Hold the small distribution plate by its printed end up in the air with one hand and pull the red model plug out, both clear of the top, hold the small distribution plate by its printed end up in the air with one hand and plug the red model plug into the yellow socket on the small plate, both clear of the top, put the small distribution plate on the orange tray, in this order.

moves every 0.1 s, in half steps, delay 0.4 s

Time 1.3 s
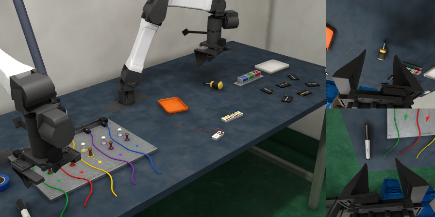C527 R422655461499600502568499574075 L540656666501600501567499574075

hold
R506498508501494494500 L499502480499494496500
R513492520502486483495 L500504449500482490497
R519488531503480472500 L498506420500472484500
R524482540504476466495 L498504407502466480497
R525480541504474463500 L497504403503464478500
R526482543504472463496 L497506403501462479497
R525484541505472465500 L496508401502462480500
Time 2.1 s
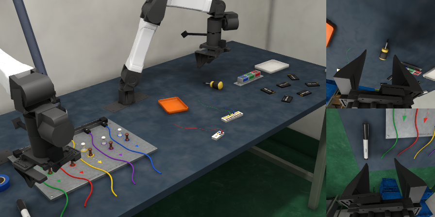C527 R424655462504600503564495577070 L540657661504600501562497579072

R526484543505472465495 L496510401501462482497
R525484541505474465500 L496512398501462479500
R524484543505474465495 L497510400501462479500
R524484543505474465500 L497510400501462479500
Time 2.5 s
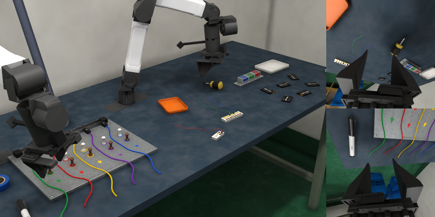C527 R428652469525597509549480585061 L539659643515599503541491591066

R524482543504472463495 L497510400501462482495
R525482544504472463500 L498512397501462482500
R525482544504472463496 L502514396499462480497
R525482544505474465500 L500518398501462482500
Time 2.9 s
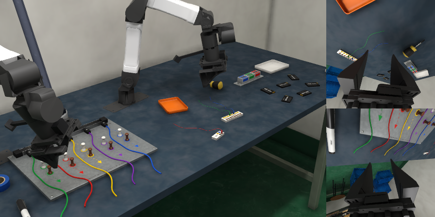C527 R432650476542589518530468590051 L539662624525597509517487598063

R522482544505474465495 L491524402504462486497
R522482544505472465500 L491522402504462486500
R522482544505472465495 L496514401504464482497
R522482544504472463500 L500508400502464480500
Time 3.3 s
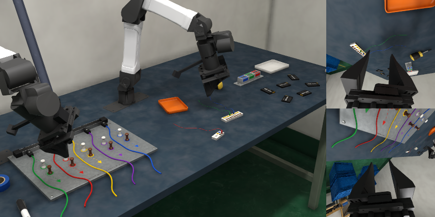C527 R437648484556577529507461592042 L539663605534593515492487599055

R522482544504474463496 L500510400502464480497
R522482544506474462500 L497512400502462480500
R522482544507472464495 L494514400504462482497
R520482545505472465500 L493514401504462482500
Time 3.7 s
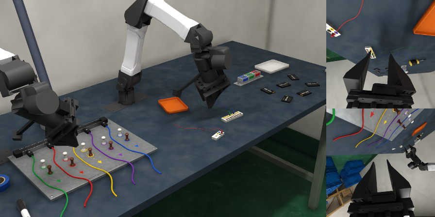C527 R441645491565563541484458589032 L537667587538589525467488594049

R519482546505472465495 L494514400504464482497
R517488540505476468500 L493514411502468483500
R515494534507480474500 L494512425503472485500
R510498525506484482500 L496510450503480490500
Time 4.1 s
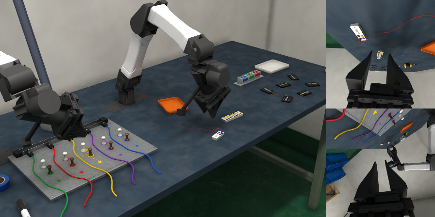C527 R445642498570547554461460583023 L537669568541585535444493583043

R505500516503490490500 L499508473503490495500
L498506491
hold
hold
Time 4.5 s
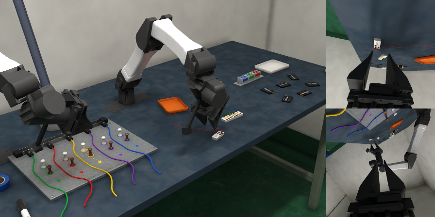C527 R448641504569532565444466576018 L536670553541580543428499570040

L510520510503498500500
L521534519504494502500
L524550524505492503500
L524554527505492503500
L520552522504494502500
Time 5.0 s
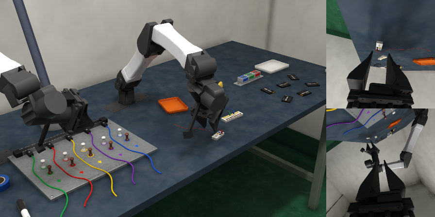C527 R449640505568531566442467575018 L535671551541580544426500568040

L515544516503496500500
L509532511
L505522509504498502500
hold
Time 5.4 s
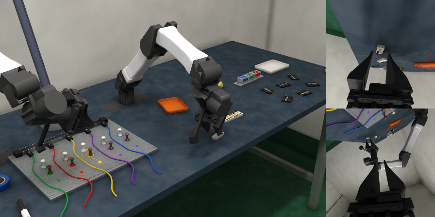C527 R449640505568531566442467575018 L539677554538580546423500564040

hold
hold
hold
L506502508500500500500
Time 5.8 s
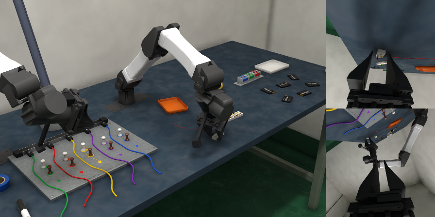C527 R449640505568531566442467575018 L541681555538580547422500563040

L507500512499502498496
L503510513500502500500
L499520511502500503500
L497522512
L497522512505498503496
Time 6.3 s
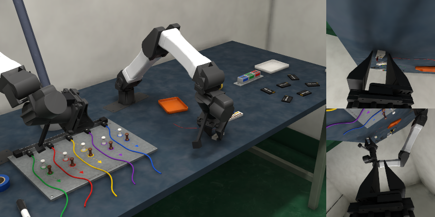C527 R449640505568531566442467575018 L541681555538580547423500563040

hold
L499522511504498502468
hold
L499522511
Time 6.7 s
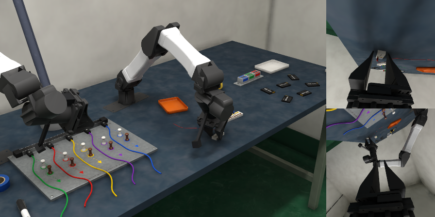C527 R449640505568531567442467575018 L541681555538580546423500564032

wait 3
L491484502502512499500
L484448492499526496500
L477428490497536492500
L475418481493542491500
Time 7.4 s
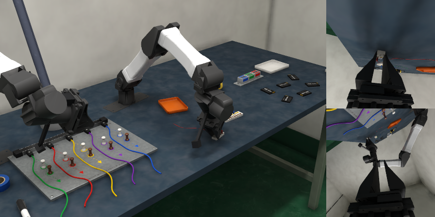C527 R449640505568531567442467575018 L541681555539580546423501564019

L471426480490544490500
L468438479489544493500
L466454483492544496500
L466466483493546498500
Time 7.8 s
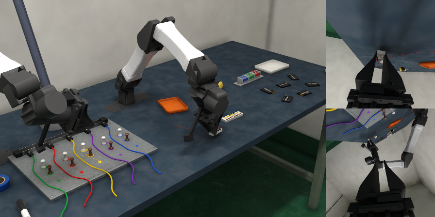C527 R449640505568531567442467575018 L538675554546580539434500575019

L465474485493546498500
L465476485492546496500
L464474483492546496500
L464472483492546496500
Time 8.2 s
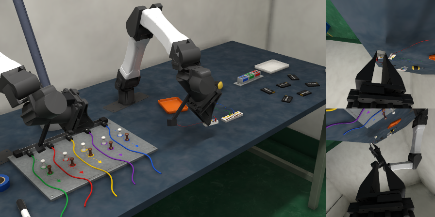C527 R449640505568531567442467575018 L532665551557580521457506590019

L464474483492544496500
L464476483492544496500
L464480483492546499500
L464482483492546499500
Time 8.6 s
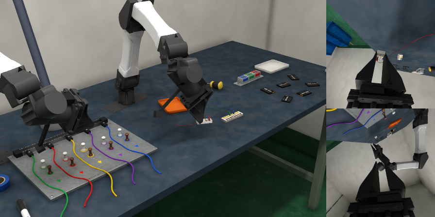C527 R449640505568531567442467575018 L526662548561579502485510598019

L464486483492546499500
L462488484492544499500
L462488484493546501500
L462488484493546501500
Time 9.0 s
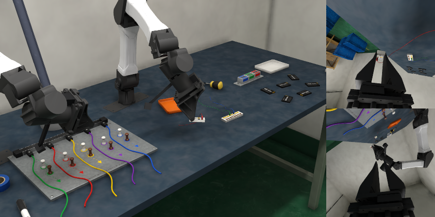C527 R449640505568531567442467575018 L520659546559578482512514598019

L464490483491546502500
L463492486491544502500
L463492486491544502500
L463490486492544499500
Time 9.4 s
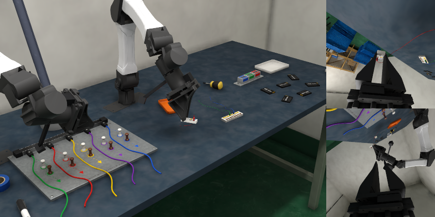C527 R449640505568531567442467575018 L514657543551578464538517591019

L463490486492544499500
L464492487493544501500
L462494484492546503500
L461496483494546505500
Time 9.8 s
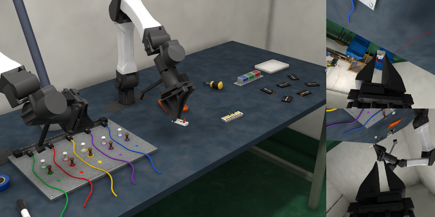C527 R449640505568531567442467574018 L507657541537577448561521576019

L462498484495544504500
L463498486495544504500
L465498485497546505500
L461498483497546505500
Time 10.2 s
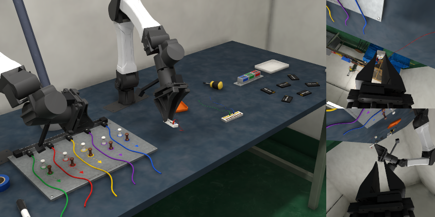C527 R449640505568531567442467574018 L500656538520576438579525555019

L462496484497544505500
L460496488497544505500
R507508512 L457496488498546507500
R516510520500500500500 L457498488499546508500
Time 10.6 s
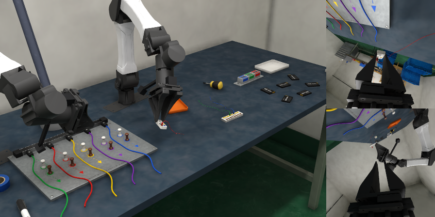C527 R449640505568531567442467574018 L493656536499574433591529530019

R524520530 L459498487501546507500
R528526532501502504500 L460498488499546506500
R528524532 L459498490498546507500
R530520532 L459498490499546508500
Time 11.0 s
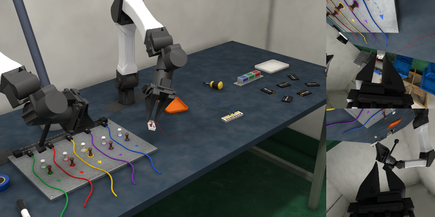C527 R449640506568530567442467574018 L486656534479573435595532505019

R529524533 L459498490499546508500
R529528533 L460498488499544508500
R525526529 L463498491498540507500
R520520522 L471500492498532507500
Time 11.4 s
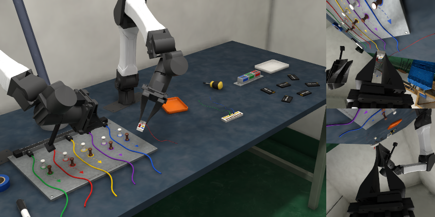C527 R454643511568531567442467574018 L479656533459571443591535478019

R511514514 L481500495499520506500
hold
hold
hold
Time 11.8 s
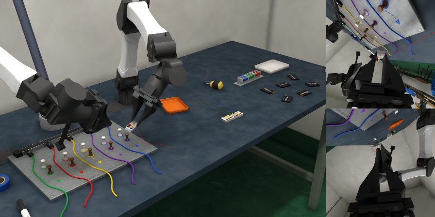C527 R460646517568531567442466574018 L473655531443569456581538456019

hold
R521520514505502506500
R541528523509502508500
R552534533512502511500
R550530531510502510500
R544518529
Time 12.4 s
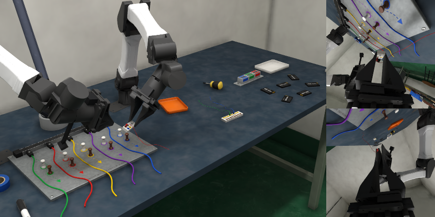C527 R461646518568531567442467574018 L472656531440569459578539452019

R536514525
R523512520500502500500
R513512513
R506510508
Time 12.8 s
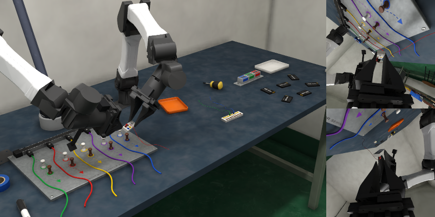C527 R467652523566531568445458572018 L472656531440569459578539452019

hold
hold
hold
hold
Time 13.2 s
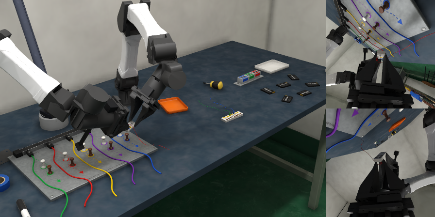C527 R471654526567530568446457572018 L472656531440569459578539452019

R498506504501498502500 L495498497
R497500505503498500500 L496496498498502504500
R497500505503496500500
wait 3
R497502502500498500482
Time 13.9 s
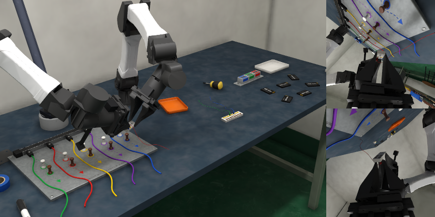C527 R471653527567530568445458572018 L472655531440569459578539452019

hold
hold
hold
hold
hold
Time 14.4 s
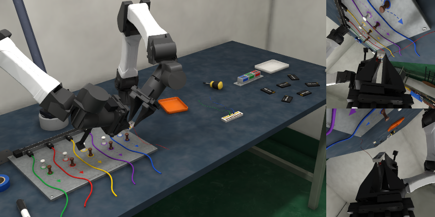C527 R471653527566529569445458572011 L472655531440568459578540452019

hold
R507488499499500493500 L499504506503500500500
R518472496496500482500 L500512513509500498500
R529448492493500472500 L496524524517500499500
R537430489490500462500 L496534534522500498500
R532440492491500466500 L500528526519500498500
R528458496493498475500 L502516516510500497500
R525490503498500491500 L503496498497500500500
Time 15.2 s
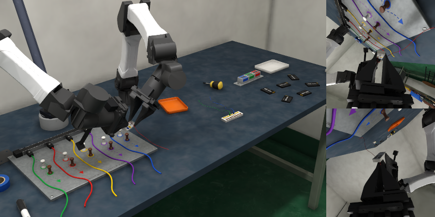C527 R471653527567529568445458572004 L472655531440569459578540452019

R532508508500500497500 L506482485489500499500
R527516509 L503480485487500500500
R516514508 L503482488
hold
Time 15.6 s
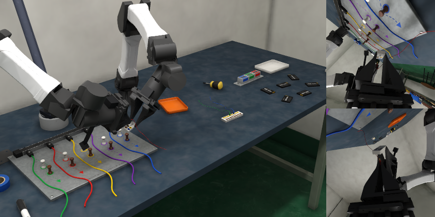C527 R474650526569525568441464572004 L472657532441571461579540453019

hold
hold
R495508504502498506500 L496488495495500504500
R485514507504496512500 L492492496497502505500
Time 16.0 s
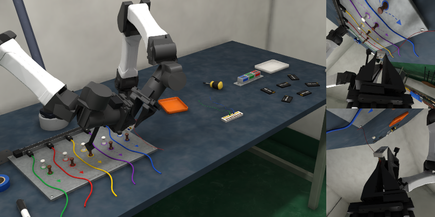C527 R477651528569524569441464572004 L473656531441569459579539452019

R485512510 L492494496497502505500
R492506506 L498496497498500504500
L499496498498500504500
hold
hold
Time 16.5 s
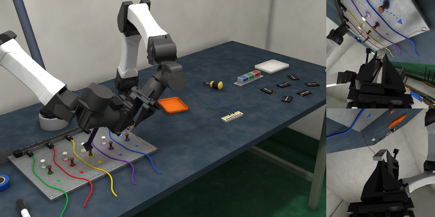C527 R475652528567526570442461571004 L472656531440568459578540452019

hold
hold
R502502499500502500500 L503502500500500500500
R508500494498504497500 L507506502502500496500
R508500494498504497500 L507506502
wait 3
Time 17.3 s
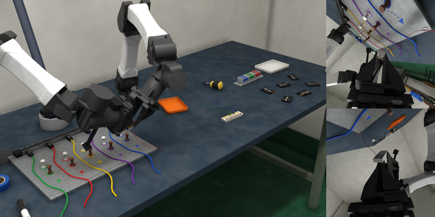C527 R475653528567526569442460571004 L472656531439568458578540452019

hold
L506504501500500497500
R502504496498502501500
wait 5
R494508499502502506500
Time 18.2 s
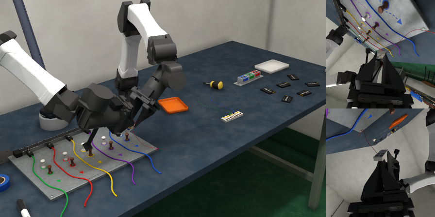C527 R476653527568527568443461572004 L473656531441569459579539452019

R485516504503500513500 L504500499
R475532510506500521500 L505490491493500498500
R465548510507500528500 L508474478484500500500
R445572518510498541500 L511456466474500500500
R424596527514498556500 L517438454465500497500
R402618534518496570500 L521418443453502496500
R384636541519496582500 L526402433445502495500
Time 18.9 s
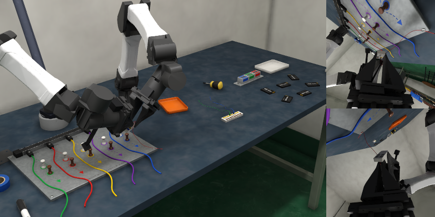C527 R475654528567528569444459572004 L472656531440569459579539452019

R386632542521496581500 L528400432444502494500
R387630541
R387630541
hold
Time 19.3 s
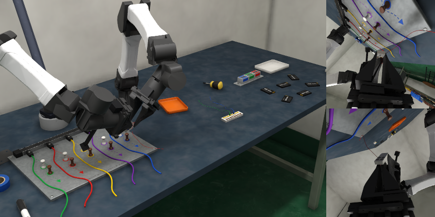C527 R473655529565531569445456571004 L472655531440568458578539452019

hold
hold
hold
hold
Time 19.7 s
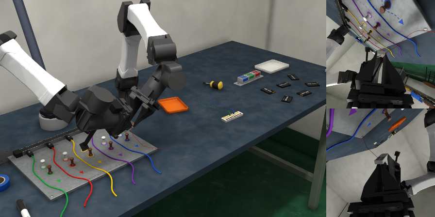C527 R473656529565531569446455571004 L472655531440568458578539452019

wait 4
R412606531516496562500 L524420443455500495500
R436582523512498547500 L518440455465500495500
R458556515506498531500 L515460468475500497500
R478530507502500516500 L509478480485500497500
R497500500500500500500 L505496496496500498500
R512474493497500487500 L501512507504500499500
R518464491495500481500 L500516513509500498500
R519462492 L500518513
R510478497496500488500 L505510506504498499500
R503492500499498496500 L507502499499498498500
R502494499499500498500 L506500498
hold
hold
R502494499498500497511
hold
hold
hold
R499492496499500498500 L507500499
R479486483500500500500 L516500510500498497500
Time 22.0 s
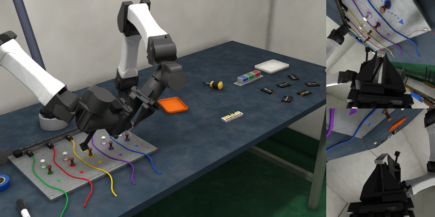C527 R474655528566530569445457572014 L472656531439568459578540452019

R458474470 L531500526501496494500
R445454449 L560502547499490493500
R443442441499498496500 L582502568500486490500
R448446447 L592500580497482487500
R459450458501498494500 L587498587497482487500
R477462475 L576500590497484487500
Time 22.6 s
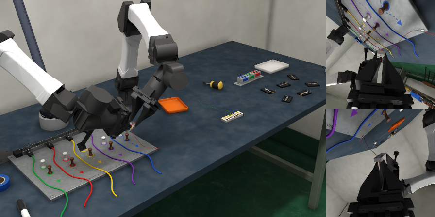C527 R471653525566530569446456572015 L474656532440569458579540453019

R490472487 L568502592498484488500
L561506597498484488500
L555506599498484488500
L547508601497484487500
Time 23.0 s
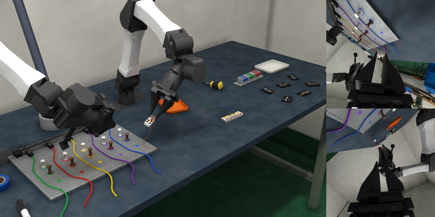C527 R462646516566530569446456572015 L490657545450572452586534461019

L538510600497482487500
L531512600498482488500
L526514597498484488500
L517516596498484488500
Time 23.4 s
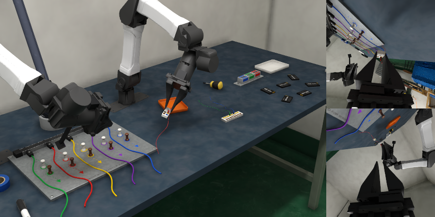C527 R460645514566529569446456571015 L503658562460574446591527470019

L510518597498484488500
L502518593498482488500
L497520589498482488500
L489520586498484488500
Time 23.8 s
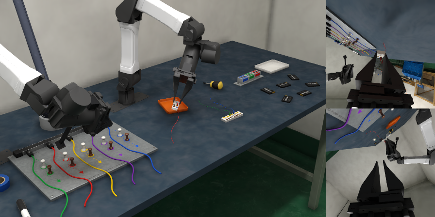C527 R460645514566529569446456571015 L510661579472575441596520480019

L483522582497484487500
L477524580497482487500
L470524575498482488500
L469524568497484490500
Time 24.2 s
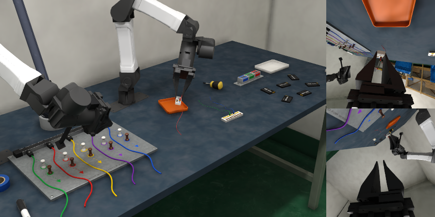C527 R460645514566529569446456571015 L511664596484576437599513491019

L469524555498488491500
L476516534499492496500
L484506512499496498500
L492502503
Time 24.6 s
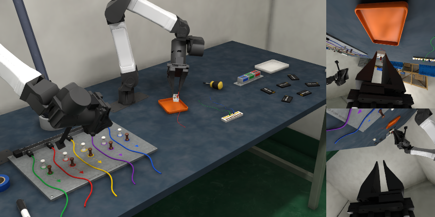C527 R460645514566529569446456571015 L508668611498576435600505502019

hold
hold
L501520502498500501500
L507540502
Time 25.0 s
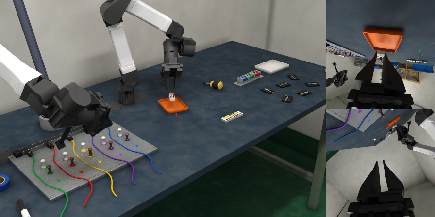C527 R460645514566529569446456571015 L505671619505575434600500508019

L507550502497500502500
L503546500498500501500
L500538500
L497532500
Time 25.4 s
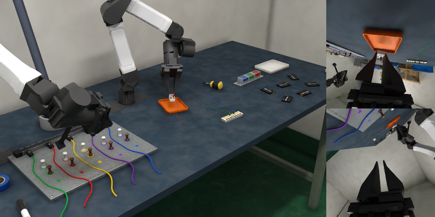C527 R460645514566529569446456571015 L505673619505575434600501508019

L496522498
hold
hold
hold
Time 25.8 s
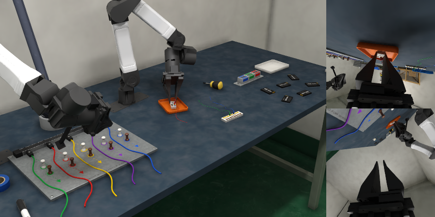C527 R460645514566529569446456571015 L506680619505575434600501509019

L497512500501500502517
L500500503500500500500
L506490513503500498500
L510474523505502493500
L510448538
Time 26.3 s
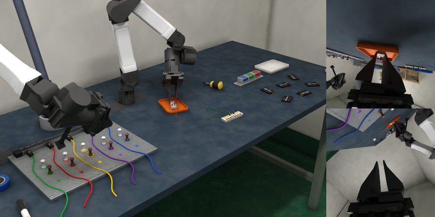C527 R460645514566529569446456571015 L507680619506574433600500509019

L506426546505500493500
L503416546506498498500
L500422538507498499500
L497446525
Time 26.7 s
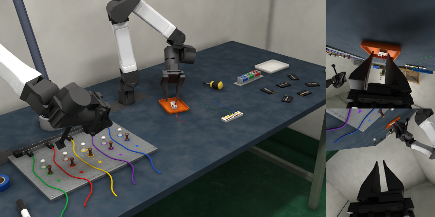C527 R460645514566529569446456571015 L506677620505574433600502509036

hold
hold
hold
L502494506
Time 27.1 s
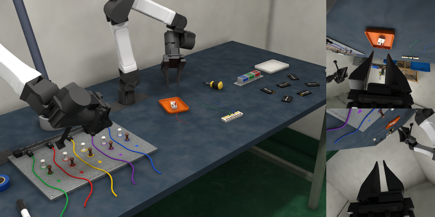C527 R460645514566529569446456571015 L506664628506576435599501510036

hold
hold
hold
hold
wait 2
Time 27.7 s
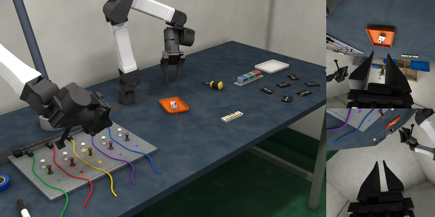C527 R460645514566529569446456571015 L506662628506576435599501511036

hold
hold
hold
hold
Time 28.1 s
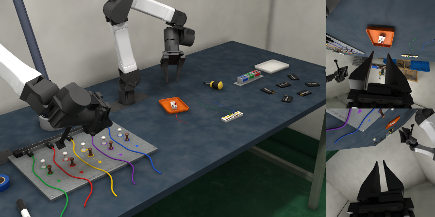C527 R460645514566529569446456571015 L506662628506576435599501511036

hold
hold
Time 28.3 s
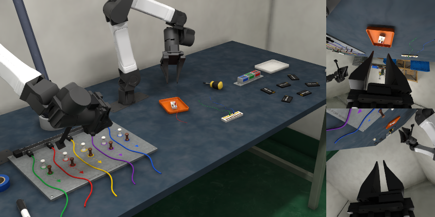C527 R460645514566529569446456571015 L506662628506576435599501511036

hold
hold
hold
hold
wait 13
done
